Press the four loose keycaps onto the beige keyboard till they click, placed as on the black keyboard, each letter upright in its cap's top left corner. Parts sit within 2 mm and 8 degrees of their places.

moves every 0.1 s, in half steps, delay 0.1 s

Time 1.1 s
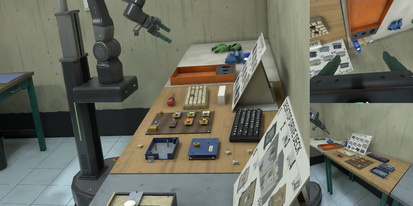C517 R510583793576562520501468595110e411489832

hold
B500498500
B501494500
B502487500
B502481500
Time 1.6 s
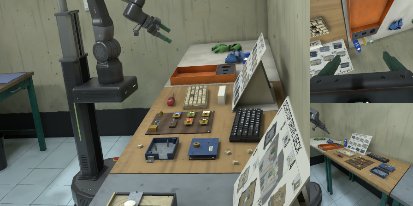C517 R510583792576562520501468595110e411489831

B503474500
B503468500
B504462500
B505457499
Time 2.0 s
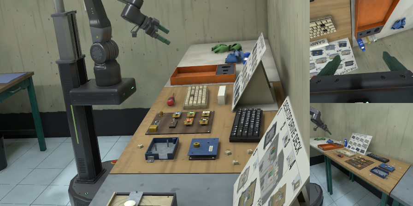C517 R508583780576562520501468595110e409489821

B506452499
B506448500
B506443500
B506439499
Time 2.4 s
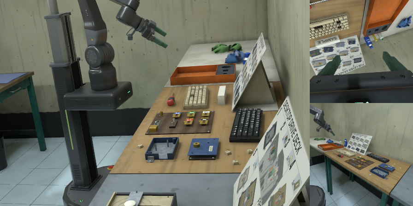C517 R503583759576562520502468595110e405489801

B507435499
B508433500
B508430500
B508428499
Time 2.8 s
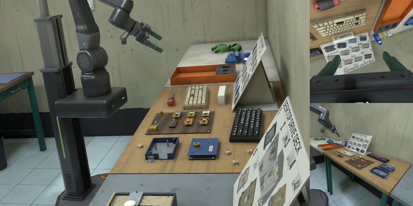C517 R497583731576562520502468595110e399489774

B508427499
B508426500
B508426500
B508427499
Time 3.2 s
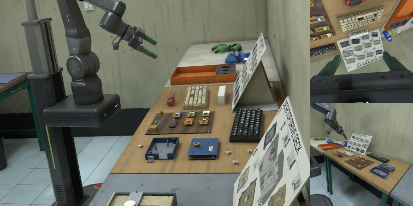C517 R490583700576562520502468595110e392489743

B508428499
B508429500
B508431500
B508434499
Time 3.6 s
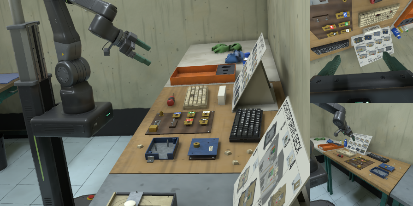C517 R484583670576562520502467595110e385489713

B507437499
B507440500
B506444500
B506449500
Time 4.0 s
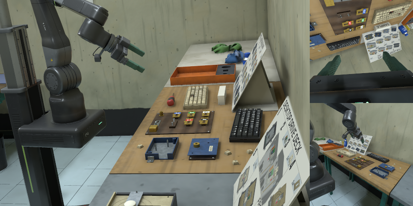C517 R478583643576562520502467595110e380489686

B505455500
B504460500
B504465499
B503471499
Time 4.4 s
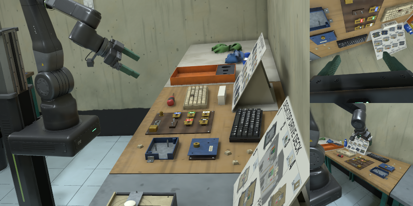C517 R474583624576562520502467595110e375489666

B503478500
B502484500
B501490500
hold
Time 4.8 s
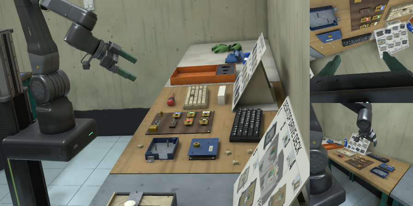C517 R472583616576562520502467595110e373489656

hold
hold
hold
hold
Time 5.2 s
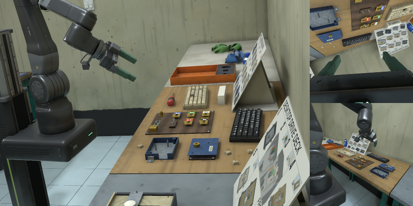C517 R472583615576562519502468595110e373489655

R509502491494492503500
R522508480487484507460
R542516463475472513460
R559522450466462518460
R570528440460458518500
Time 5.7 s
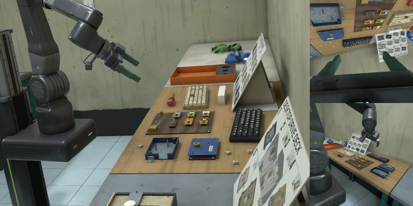C517 R476584611570568522492477597110e380488650

R574532436460456518460
R574534438460456518460
R576536440460456520462
R578538442460458518500
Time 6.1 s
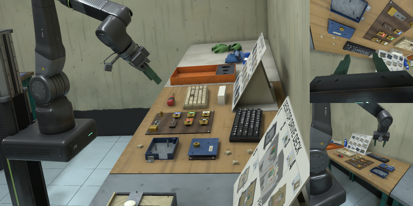C517 R492591598553583520462502592047e402490637

R581542443462458518500
R581542445462458518500
R583544445462458518500
R585544449462458518500
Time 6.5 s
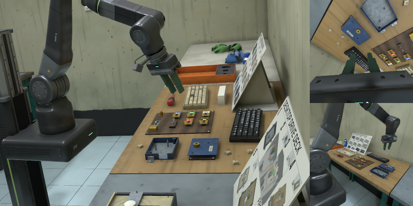C517 R509600586535593509433518572030e424498628

R586546453462458520500
R586546459460458520500
R588546461460458518500
R589546467462458518500
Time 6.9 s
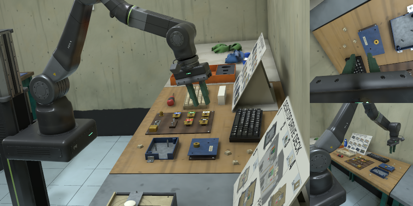C517 R528610575520598491412522541030e446511624

R589548471460458520500
R590548479460460520500
R589546485460462520500
R577540490464466518500
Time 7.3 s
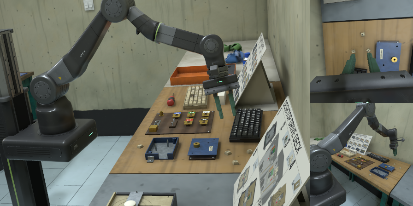C517 R548621569511594468401514506030e465528625

R562532496469472515500
R542520500479480510500
R524512500486488505500
hold
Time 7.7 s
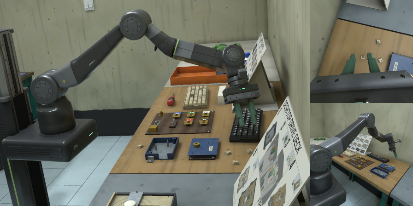C517 R562628567509586450401501484030e477544628

hold
R498498500
hold
hold
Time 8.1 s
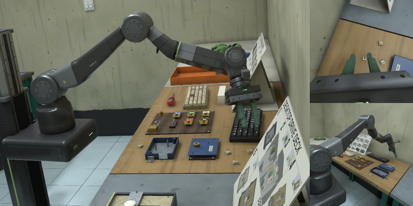C517 R563629567510585448402500482030e478546628

R496498496
R491502495500498500500
R491522493
R493544495
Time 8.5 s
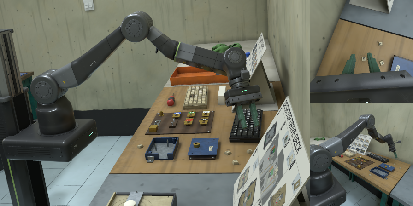C517 R562629567510585448402500481030e477545628

R493560495
R494564497
R496558498
R498550500
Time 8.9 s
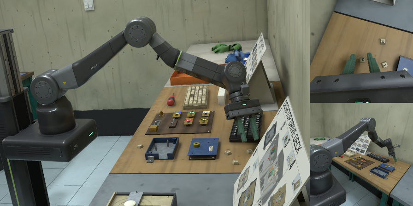C517 R562642566510585448402500481030e479550626

R498534500
R498522500
R498508500
hold
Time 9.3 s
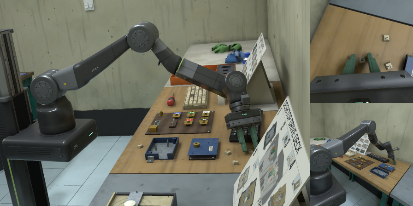C517 R562649565510585448402500481030e481555626

hold
R498498500500498500481
hold
hold
hold
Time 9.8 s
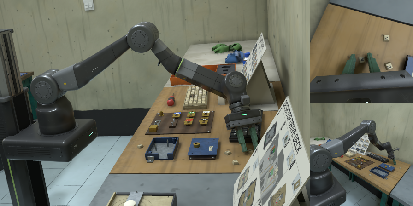C517 R562649565510585448402500480026e481555626

hold
hold
R498498500500500500495
hold
R496498500
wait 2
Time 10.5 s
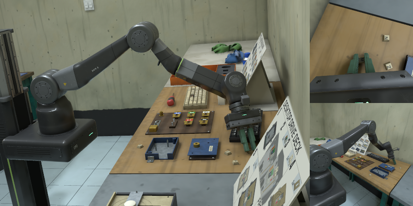C517 R561649565510585448402500480014e481555626

hold
R498480504
R495458513500496502500
R490438539505484510500
R485430566510470517500
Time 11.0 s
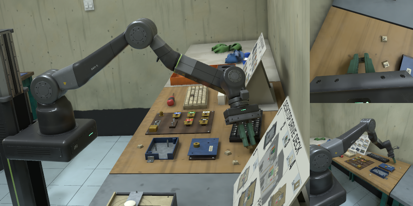C517 R561644567510585449403498478014e480551626

R481438590512460521500
R477456603514454523500
R475476611516450522500
R475488611518448522500
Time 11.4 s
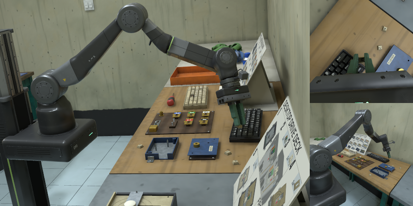C517 R557633587511591460415488449014e474538634

R477496611518448520500
R478498613518446518500
R476500613516444514500
R476500613517444512500
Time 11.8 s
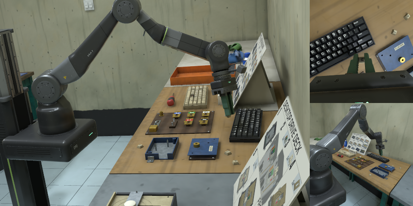C517 R552632611510597476444486418014e469530643

R476500613517444510500
R475498611517444508500
R475498611517444506500
R475498611519444504500
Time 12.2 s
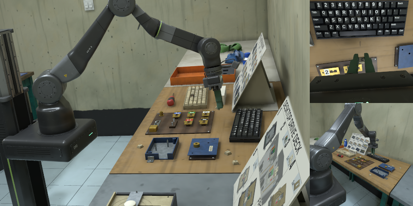C517 R547632635510599492483494402014e465524651

R475500611518444500500
R477498611518444498500
R476498613516444496500
R478498613517444494500
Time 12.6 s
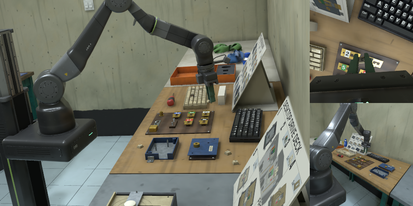C517 R542632659510599508525506403014e461521658

R475498611517444492500
R475498609517444490500
R475498611517444486500
R477498611518444484500
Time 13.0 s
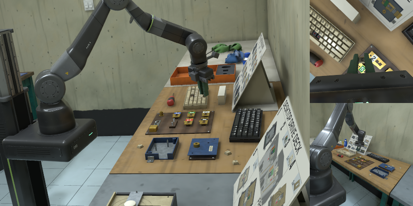C517 R537632683509597524562513423014e458519665

R477498609518446482500
R475500609518448482500
R475508609518448480500
R477514605518450478500
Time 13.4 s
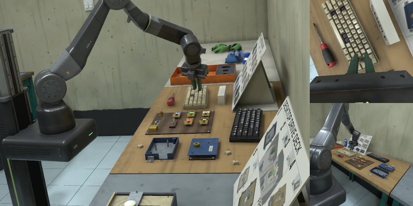C517 R532632707509591540589511455014e456519672

R481522590514460478500
R485528570512468483500
R490528543509480489500
R494522519505490493500
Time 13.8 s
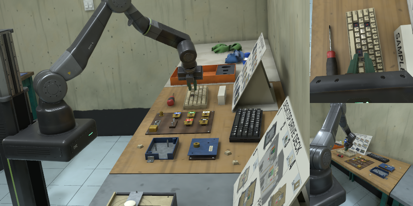C517 R529638725508586551598501483014e457523679

R496510504
hold
R498498498
hold
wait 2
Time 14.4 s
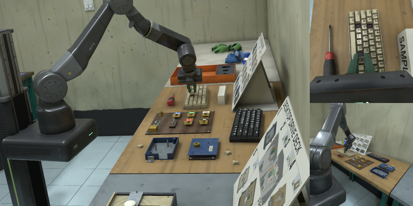C517 R529640727508585552599500485014e458525681

R496502498500500502500
R494508497502498504500
R494510497502498504500
R496510496
R496508498
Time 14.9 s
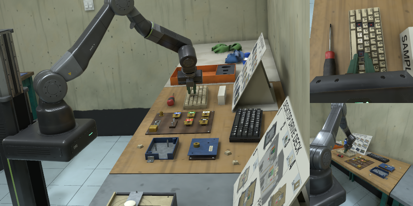C517 R528642726506584553599502486014e459526680

R496506498500500500510
R498502498500500500505
hold
hold
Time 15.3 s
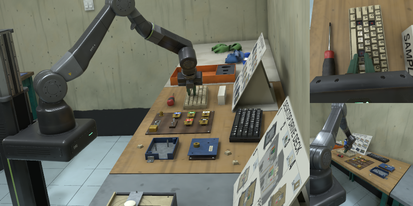C517 R528644726506585553599502486014e460527681

hold
hold
hold
hold
R498492500
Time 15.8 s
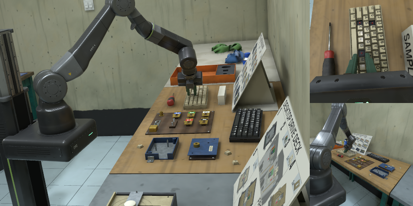C517 R528644726506585553599502486019e460527681

R498488500500500500481
hold
R498494498
hold
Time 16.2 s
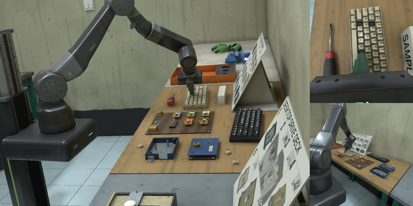C517 R528642726506585553599502486000e459526680

R498498498
R498504500
R498510500
R498514498
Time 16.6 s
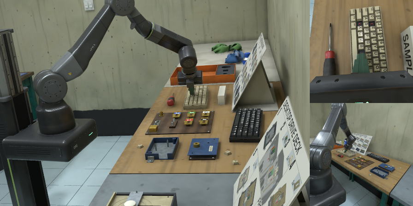C517 R528643726505585553599502486000e460526680

R498512498
R496512498
hold
hold
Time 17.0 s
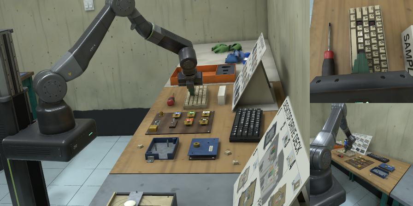C517 R528644726506584554599502486000e460527681

R493488493
R488464481498502500530
R475446448498508500500
R459444416498512500500
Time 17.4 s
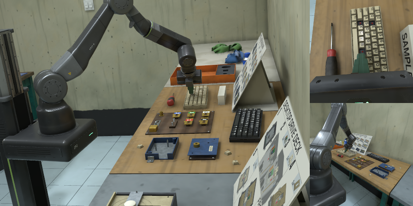C517 R526639724506585553599502485000e458525679

R449458393498514498500
R444476385498514498500
R441488381498516500500
R441496379496516502500
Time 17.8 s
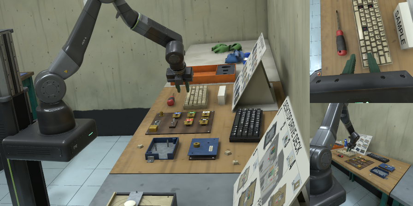C517 R516632701513585551597501474030e448512668

R441498379496516500500
R441500379496516500500
R441500379496516500500
R441500379496516500500
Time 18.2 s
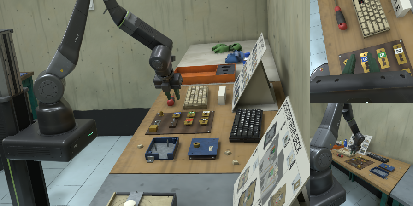C517 R504632675518586547593501463030e441504655

R441498379496516502500
R441498377496516502500
R441500377496516500500
R441500379496516500500
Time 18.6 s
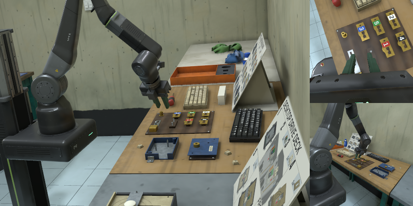C517 R491632649523587543588501452030e434500643

R443500379496516502500
R443504379496516502500
R443512381496514500500
R446524385498514500500
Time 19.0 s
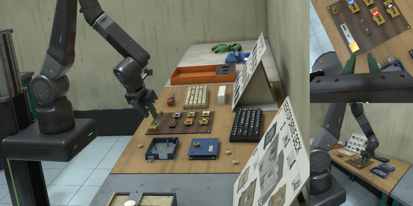C517 R479632624527588538581500442030e428499631

R454536404498512502500
R466544427498510502500
R480540458
R490530481498504500500
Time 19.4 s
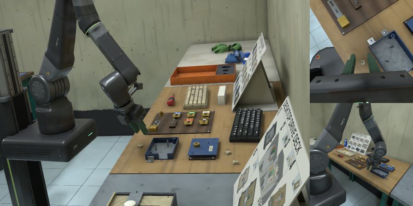C517 R471640605530589536576500435030e428502617

R498514496
R498504502498500500500
hold
hold
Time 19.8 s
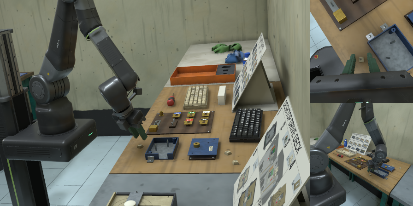C517 R470643604530589535576500435030e431504614

hold
hold
R500500500
hold
hold
R500498502
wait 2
R496508502
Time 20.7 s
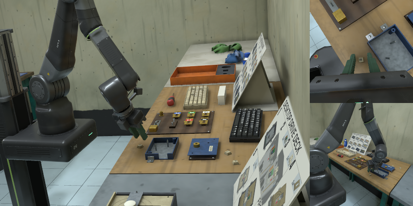C517 R470643604530589534576500435030e431505614

R494518503
R496524500
R498522500
R498518502
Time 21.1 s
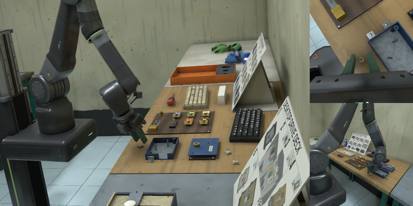C517 R470647604530589534576500435030e433506612

R498512502
hold
hold
R498498500500500500482
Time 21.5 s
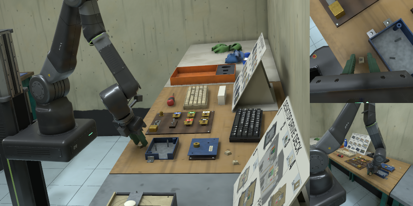C517 R470649604530589534576500435030e435508610

hold
R500500502
R500500502
hold
hold
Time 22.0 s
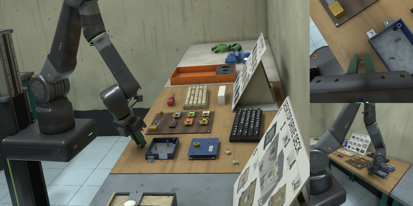C517 R470650604530589534576500435015e436508610

R498498502500500500495
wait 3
R502482504500502500500
R507460511
R523438532500506500500
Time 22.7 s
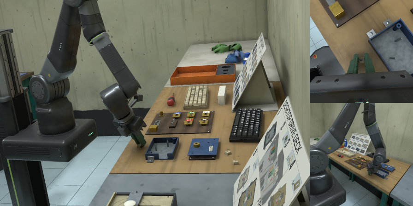C517 R470648604530589534575500434014e435508611

R544430554500512500500
R562438576500516500500
R572456589500520500500
R576476597500522498500
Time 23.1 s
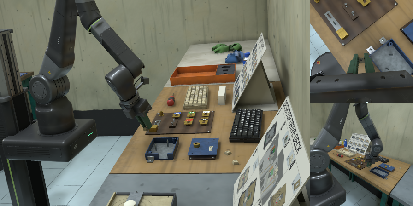C517 R479635615532589532570500429014e428500626

R579490598500522498500
R577496599502522498500
R573498601502522500500
R571500603500522500500
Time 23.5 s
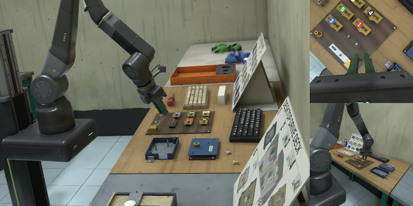C517 R495632636537589526558500418014e430499640

R569500603500522498500
R565500606502522498500
R563498606502522498500
R560500608500522498500
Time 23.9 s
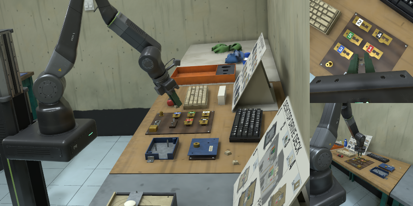C517 R510632658540589520544500410014e436501654

R556500611500522498500
R552498611502522498500
R550500611502522500500
R546500614500522500500
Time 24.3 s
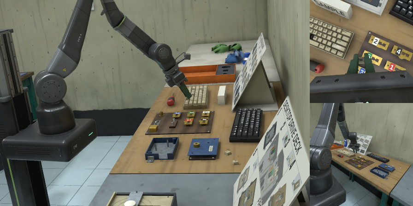C517 R522632682543589513529500404014e440507669

R542500614500522498500
R538498615500522498500
R536498615502522500500
R534500615502522500500
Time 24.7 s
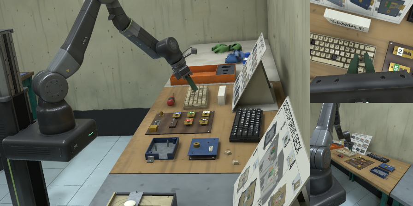C517 R532632707545589505513499401014e444514684

R532502615500522498500
R530508616500520498500
R526514612502520500500
R522524596502518500500
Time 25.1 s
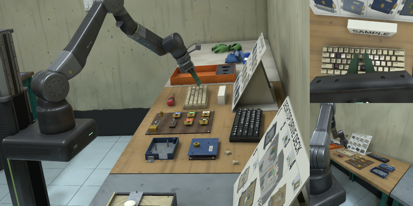C517 R539633732546589498496499400014e448526699

R516528575500512500500
R509528545500506498500
R504522520502504498500
R500512504
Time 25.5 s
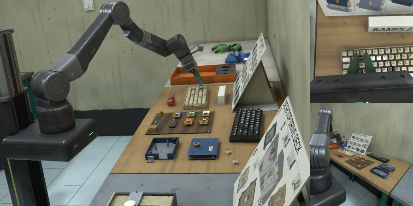C517 R543639749545589493486499401014e451539710

hold
hold
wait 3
R498496496
hold
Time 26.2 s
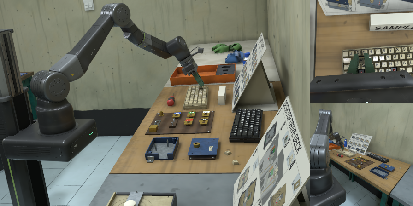C517 R543641750545589494486500401014e451540711

hold
hold
R500502500496502498500
R500508500494504499500
R500512500496504498500
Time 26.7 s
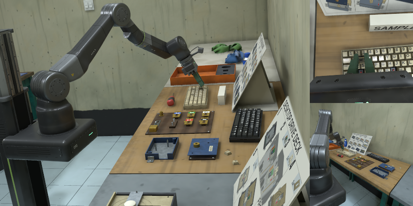C517 R543641749546589492485499401014e451541711

R500510498498502498500
R498506498
R498504500500500500510
R498502500500500500505
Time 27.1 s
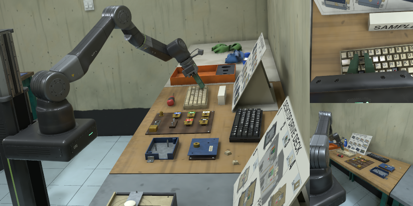C517 R544643749546588489483497401014e452543712

R498500498
hold
hold
hold
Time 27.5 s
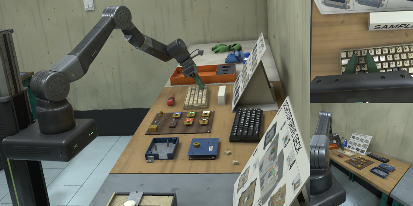C517 R544644749546588489483497401024e452543713

hold
hold
R496494498
R496488498500500500481
hold
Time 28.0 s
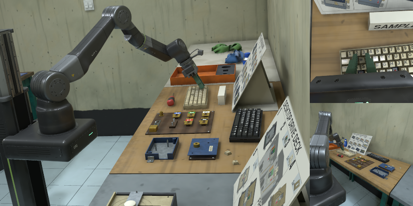C517 R543643749546588489483497401009e452543713

hold
R498496500
hold
R498502498
R498510498
R498514498
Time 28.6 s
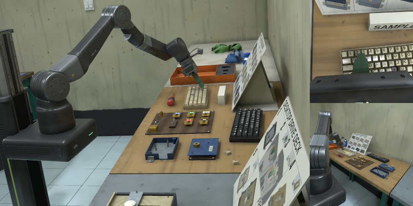C517 R543643750546588489483497401000e451542712

R498512498
hold
R500512498
hold
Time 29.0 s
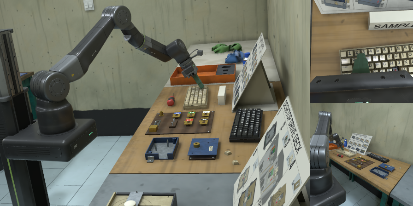C517 R543644749547588489483497401000e452543713

hold
R499488492
R498466478500500500530
R500446444500498500500
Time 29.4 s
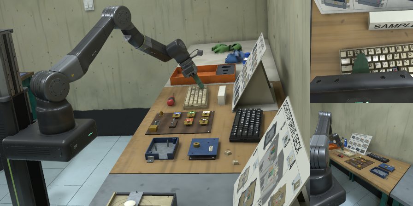C517 R543644749546588489483497401000e452543712

R499442410502496500500
R500456385502496498500
R501474377500496498500
R503490373500496500500
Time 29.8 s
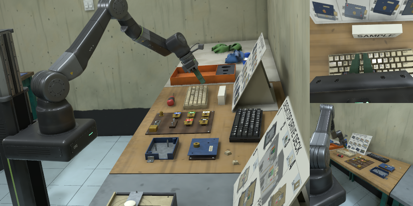C517 R544633732547588491485498401019e450529701

R501496373500494500500
R501496371500494498500
R501496371500496498500
R501498371500496498500
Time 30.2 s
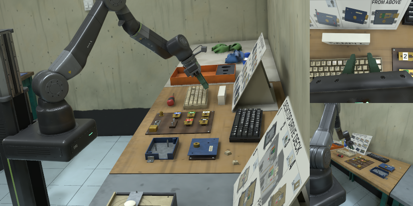C517 R544632705548587493490498401030e451521686

R501498371500496498500
R501498371500496498500
R501498371500496500500
R501498373500496500500
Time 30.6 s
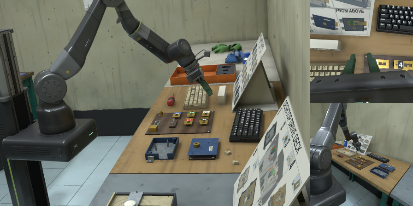C517 R545632678549587495493498400030e452516672

R501498373500496498500
R501498371500496498500
R501498371500496498500
R501496371500494500500
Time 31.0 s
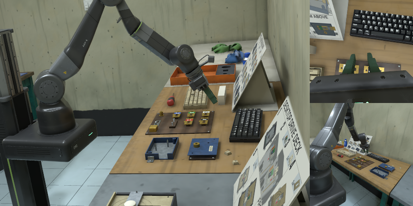C517 R546632650550587497496499400030e454514658

R501498371500494500500
R501498371500496498500
R501498373500496498500
R501498373500494500500
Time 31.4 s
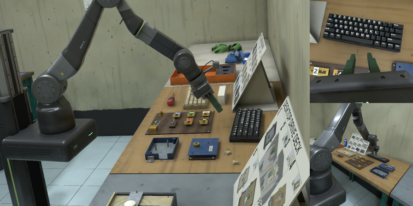C517 R547632623551586499500499400030e455515643

R501498373500494500500
R501498371500496498500
R499498373500496498500
R501498373500496500500
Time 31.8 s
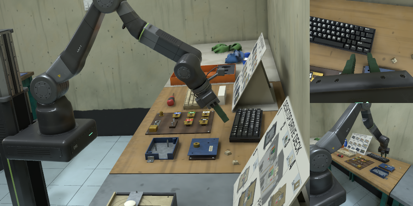C517 R547632595552586502504500400030e456518627

R501502373500494500500
R501512375
R500522381500496498500
R500532401
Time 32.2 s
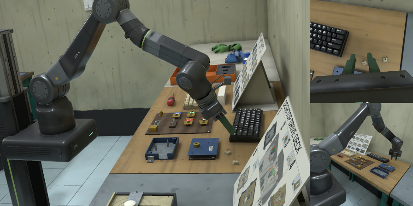C517 R548633568552586504507500400030e458526611

R500538426500498498500
R500536460
R500526484
R500512496
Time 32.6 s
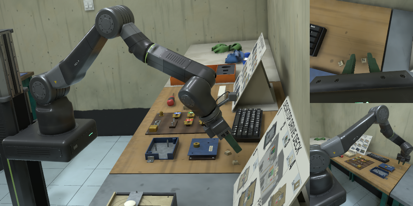C517 R548641551552585505509501400030e461537600

hold
R498498502
hold
hold
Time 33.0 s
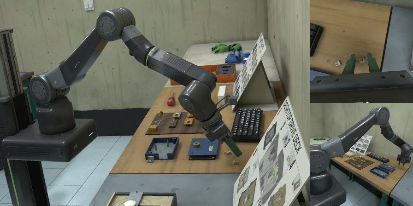C517 R548643551552585505509500400030e461538599

hold
R498498504
hold
R500498504
hold
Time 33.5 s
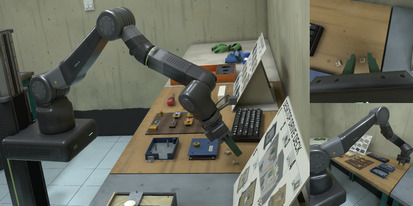C517 R548643551552585505509500400030e461538600

hold
hold
R496508498
R496518496
R496524498
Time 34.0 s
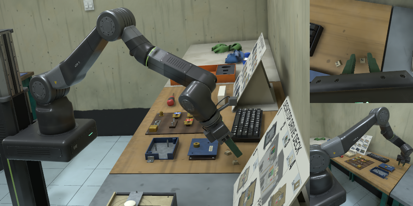C517 R548644551552585505509500400030e462538599

R498520500
R498516500
R498512500
R498506502
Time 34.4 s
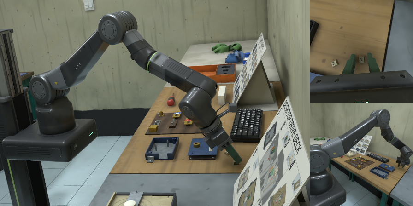C517 R548649551552585505509500400030e463541598

hold
hold
R500498502500500500482
hold
hold
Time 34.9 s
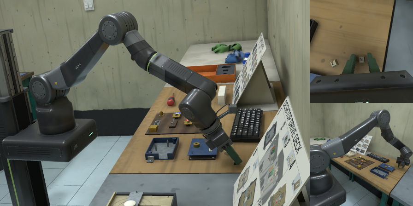C517 R548649551552585505509500400030e463541598

hold
R498498502500500500496
R498498502500500500495
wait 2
R498480504
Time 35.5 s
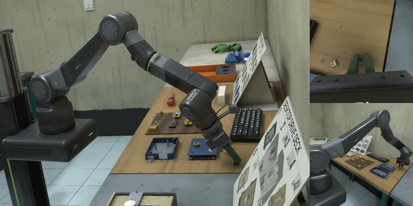C517 R548649551552585505509500400014e463541598

R497460514
R494438543498502500500
R493428571
R490434598500504500500
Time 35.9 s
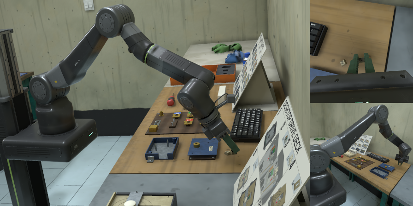C517 R547640557552585504508500400014e461535602

R489456612
R489478622500504500500
R487490624500504500500
R487496626500504500500
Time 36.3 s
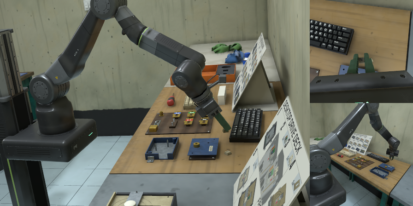C517 R545632581553585502505500400014e456522617

R487498626500506502500
R487498626
R487498626502504500500
R487498624502504500500
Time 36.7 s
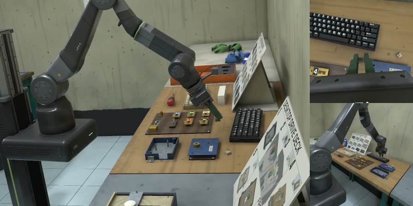C517 R543632607552585501502500400014e454515632

R487500624500504500500
R487500624500506498500
R487500624
R487498624502504500500
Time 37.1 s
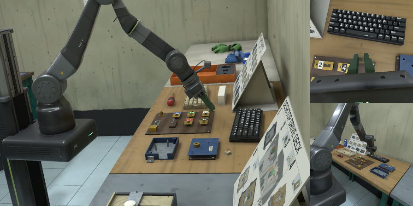C517 R540632634552585499498500400014e451512647

R487498624502506500500
R487498624502506500500
R485500626502504500500
R485500624502504500500
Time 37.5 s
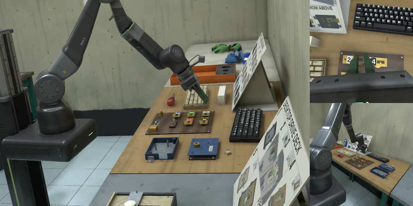C517 R537632661552585497494500400014e449511660

R487500622502506498500
R487498622500506498500
R487498624500504500500
R487498624502504500500
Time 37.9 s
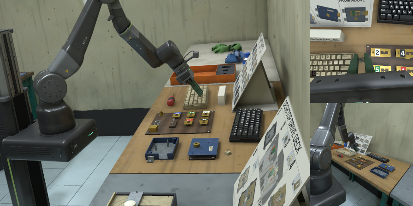C517 R535632688552585495491500400014e447513674

R487500622502504500500
R486508620500504500500
R486516616500504500500
R488524600502504500500
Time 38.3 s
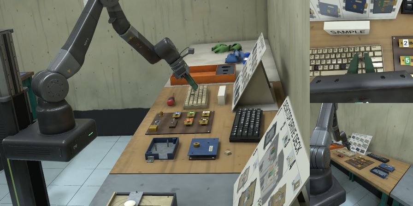C517 R532633714552585493487500401014e445517689

R490528577502504500500
R495528545
R496522521
R497512506
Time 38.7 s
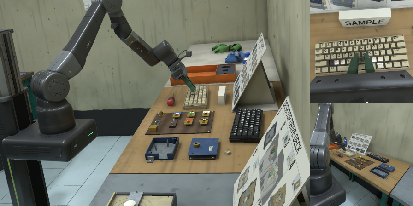C517 R531639728552585492485500401014e445524700

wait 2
R500496498
R500498498
R500502498
R498506496500500498500
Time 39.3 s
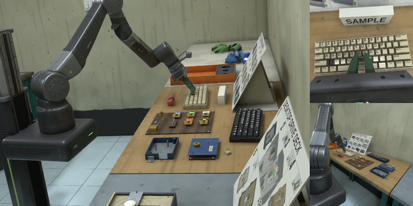C517 R531641729552585493485501401014e446525700

R498510496
R498510498502500498500
R500508498
R498506498500500500510
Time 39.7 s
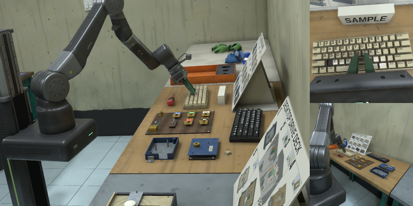C517 R531643729553585493485501401014e447526701

R498502498500500500505
hold
hold
hold
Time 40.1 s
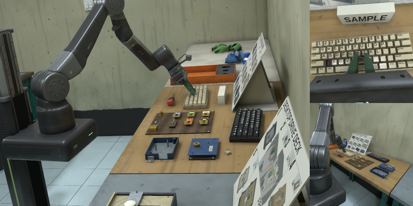C517 R531644729553585493485501401022e447527701

hold
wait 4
R498498496
hold
hold
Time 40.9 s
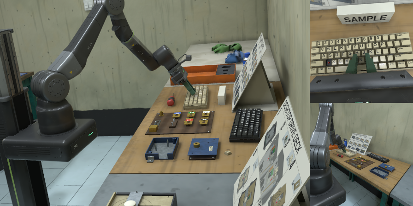C517 R531644728553585493485501401019e447527701

hold
R498494500
R498488500500500500481
hold
R498494500
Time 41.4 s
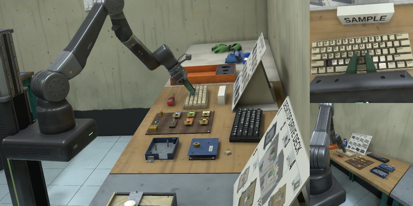C517 R530643728553585493485501401019e447526700

hold
R498500498
R498504498
R498510498
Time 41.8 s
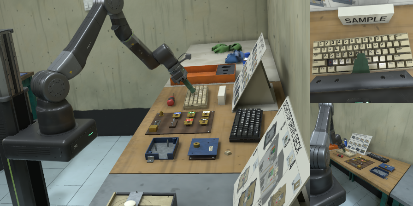C517 R530642729553585493485501401000e446526700

R498512500
R498512498
R498512498
hold
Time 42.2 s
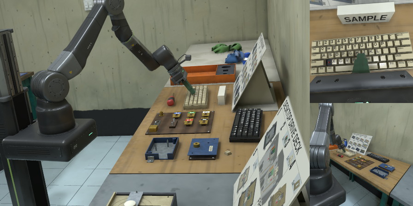C517 R530644729553584493485501401000e447527701

hold
R501488490500498500500
R506464477500496500530
R516446444500494500500
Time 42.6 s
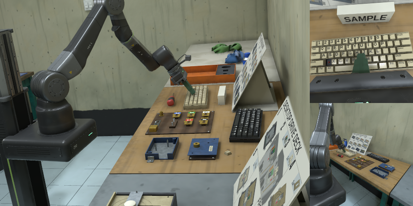C517 R530643728553584493486501401000e447526700

R527446411500490502500
R535460390500488502500
R538476381500486500500
R537488375500486500500
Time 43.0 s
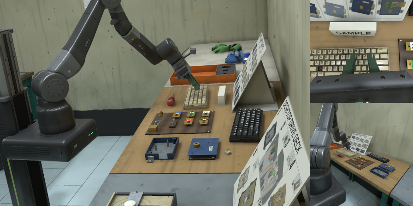C517 R536633712553585497492501400030e447518688

R535494374500486500500
R531498374498486500500
R529498372498486500500
R525496373498486500500
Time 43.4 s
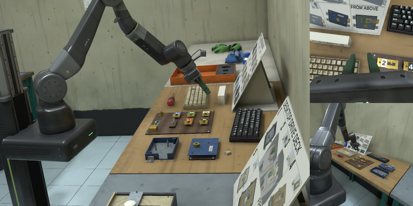C517 R544632685553585503503501400030e451516674

R521496371498486500500
R517498372498486500500
R515498370500484500500
R509498370500484500500
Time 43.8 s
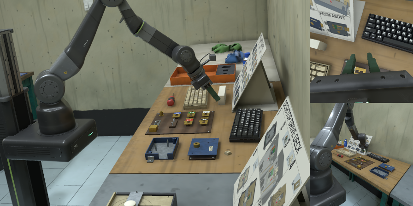C517 R549632658552585508513501401030e455515659

R505498371498484500500
R498498369498484500500
R495498370498486502500
R493498370498486502500
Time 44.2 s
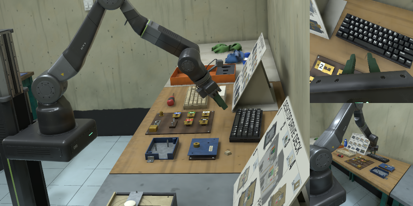C517 R551632630551585514525501403030e457517642

R491498370500484500500
R486500369500484500500
R483504371498486500500
R481510375498486500500
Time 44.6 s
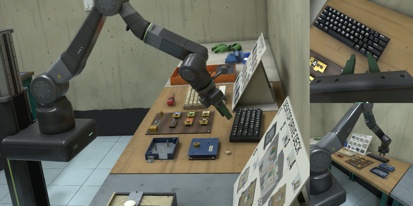C517 R549632602548585519535501407030e458521624

R482520381500488500500
R483534399500490500500
R486542425498492500500
R491536457498494500500
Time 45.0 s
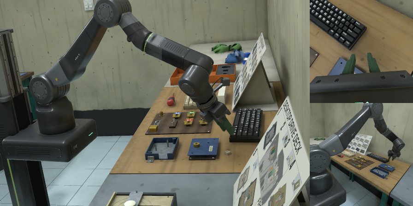C517 R546637577546586523544501410030e460529609

R496526480
R498514496
hold
hold
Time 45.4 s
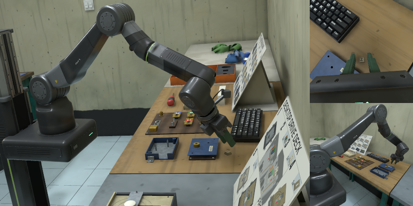C517 R545643570546586524546500411030e461534604

hold
hold
R500498502
R500498504
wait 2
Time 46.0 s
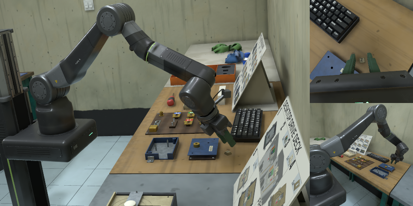C517 R545643571546586524546500411030e462534604

hold
R498506498
R496516498
R496524498500498500500
R498522500
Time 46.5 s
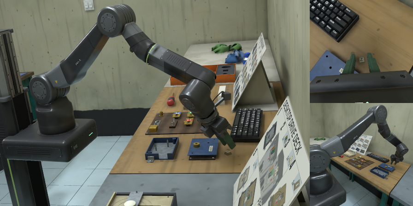C517 R545646570545586524546500411030e462535604

R500516500
R498510502
R498506502
hold
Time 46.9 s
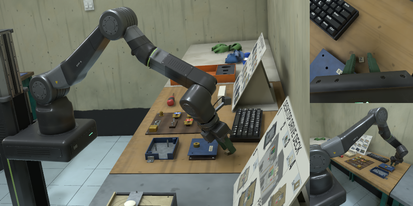C517 R545649570545586524547500412030e463538603

hold
R498498502500500500482
hold
hold
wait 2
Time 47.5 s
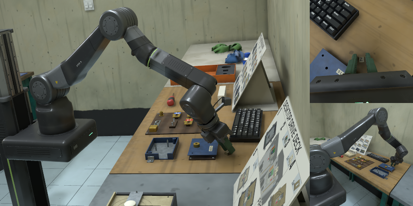C517 R545649570545586524547500412014e463538602

R498498500500500500496
hold
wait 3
R499480506
R497458514500502498500
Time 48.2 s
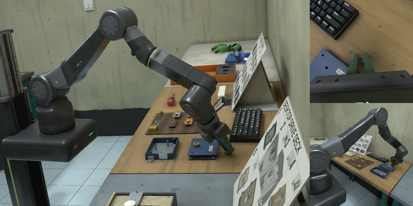C517 R545649570545586524547500412014e463538602

R496436543500504500500
R494428573500508500500
R494438601500510500500
R492458615500510500500
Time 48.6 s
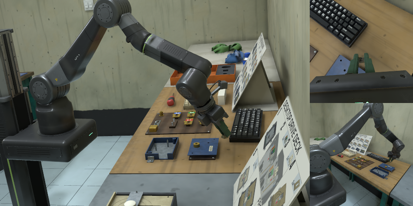C517 R544636581547586522543500410014e459528610

R493478625500512500500
R491490628500512500500
R491496628500512502500
R491498628500512502500
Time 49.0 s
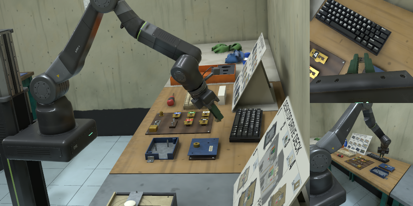C517 R542632608548586518535500406014e455517626

R491498628500512500500
R491500628500512500500
R491498628500512500500
R491498628502514498500
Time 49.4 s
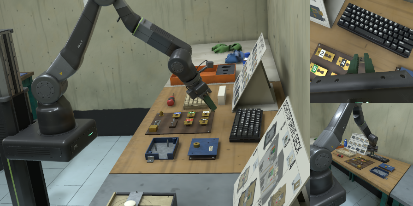C517 R541632635549586513526500403014e452512643

R491498626502514498500
R491498626500512500500
R493498627500512500500
R493498627502514500500
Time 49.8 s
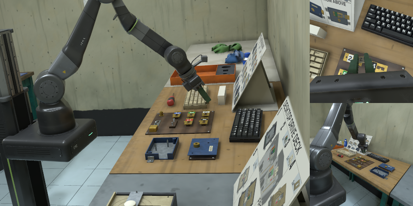C517 R539632662550586508517499401014e450511659

R491500626502514500500
R491498626502514498500
R489498626502512498500
R491498626502512500500
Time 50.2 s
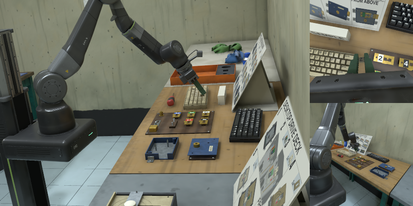C517 R538632690551586503507500400014e448513674

R491498626502514500500
R491500626500514500500
R491498624500512500500
R491500626502512500500
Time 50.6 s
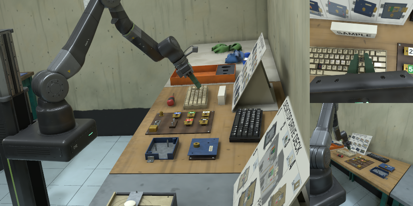C517 R536632717551586498497500400014e446518689

R491506624502512500500
R490514620500512500500
R492524601500510500500
R494530579502508498500
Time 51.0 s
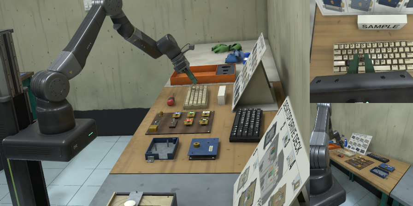C517 R534635743551586494488500401014e444527704

R497528547
R496522523500502500500
R498510504
hold
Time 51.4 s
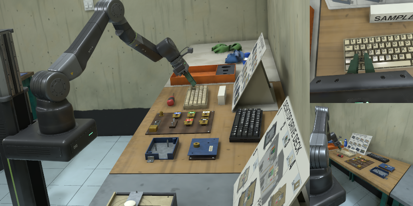C517 R534640753551586492485500401014e445535712

R500498498
hold
hold
R498502498
R498506498
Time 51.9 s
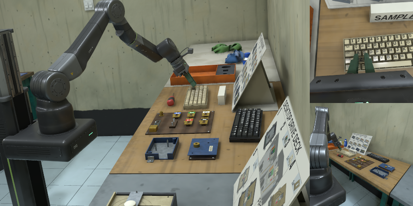C517 R534641753551586492485500401014e445536713

R500510498
R500510498
R498508498
R498506498500500500510
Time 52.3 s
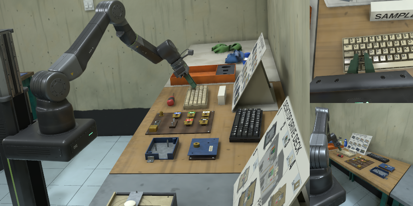C517 R534643752551586492485500401014e446537713

R498502498500500500505
hold
hold
hold
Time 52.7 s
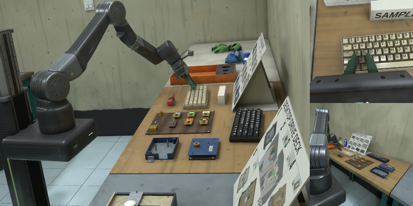C517 R534644752551586492485500401024e446537713

hold
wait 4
R498498496
hold
hold
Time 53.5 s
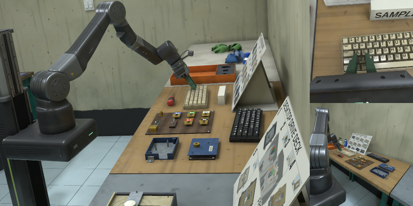C517 R534644752551586492485500401019e446537713

hold
R500492498
R500488500500500500481
R500490500
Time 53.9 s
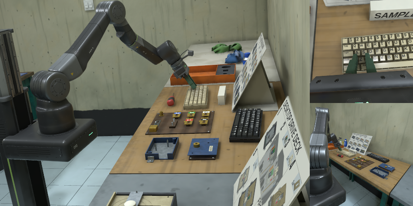C517 R534643752551586492485500401019e446537713

hold
hold
hold
R498504498
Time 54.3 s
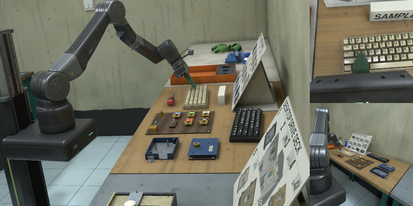C517 R534642752551586492485500401000e446537713

R498510498
R498512498
R498512498
hold
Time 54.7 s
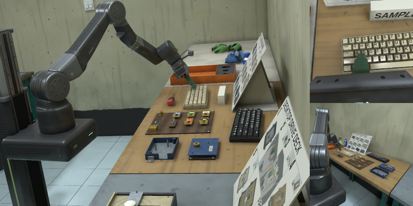C517 R534644752551586492485500401000e446537713

R498512498
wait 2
R498490498
R494468497500500502540
R479436492500500500540
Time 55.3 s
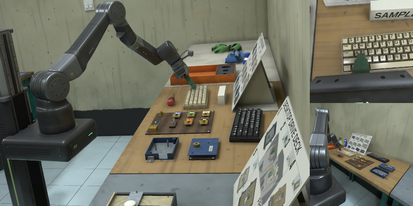C517 R534644752551586492485500401000e446537713

R461416488500500500540
R448414485500500500540
R446424485500500500540
R457446488500500500521
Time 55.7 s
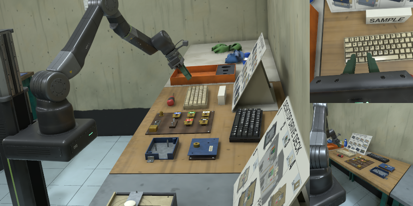C517 R527628750551586492485500401038e438525708

R471468491
R485486495
hold
hold
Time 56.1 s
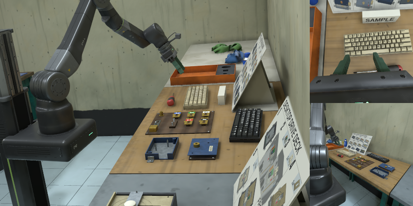C517 R521620748551586492485500401059e433518705

hold
hold
hold
hold
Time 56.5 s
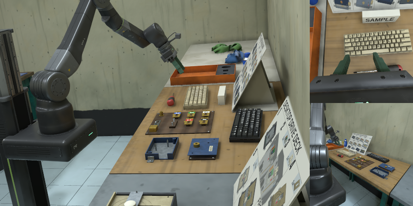C517 R521620749551586492485500401059e433518705

hold
hold
hold
hold
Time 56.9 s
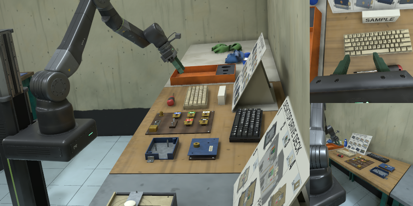C517 R521620749551586492485500401059e433518705

done
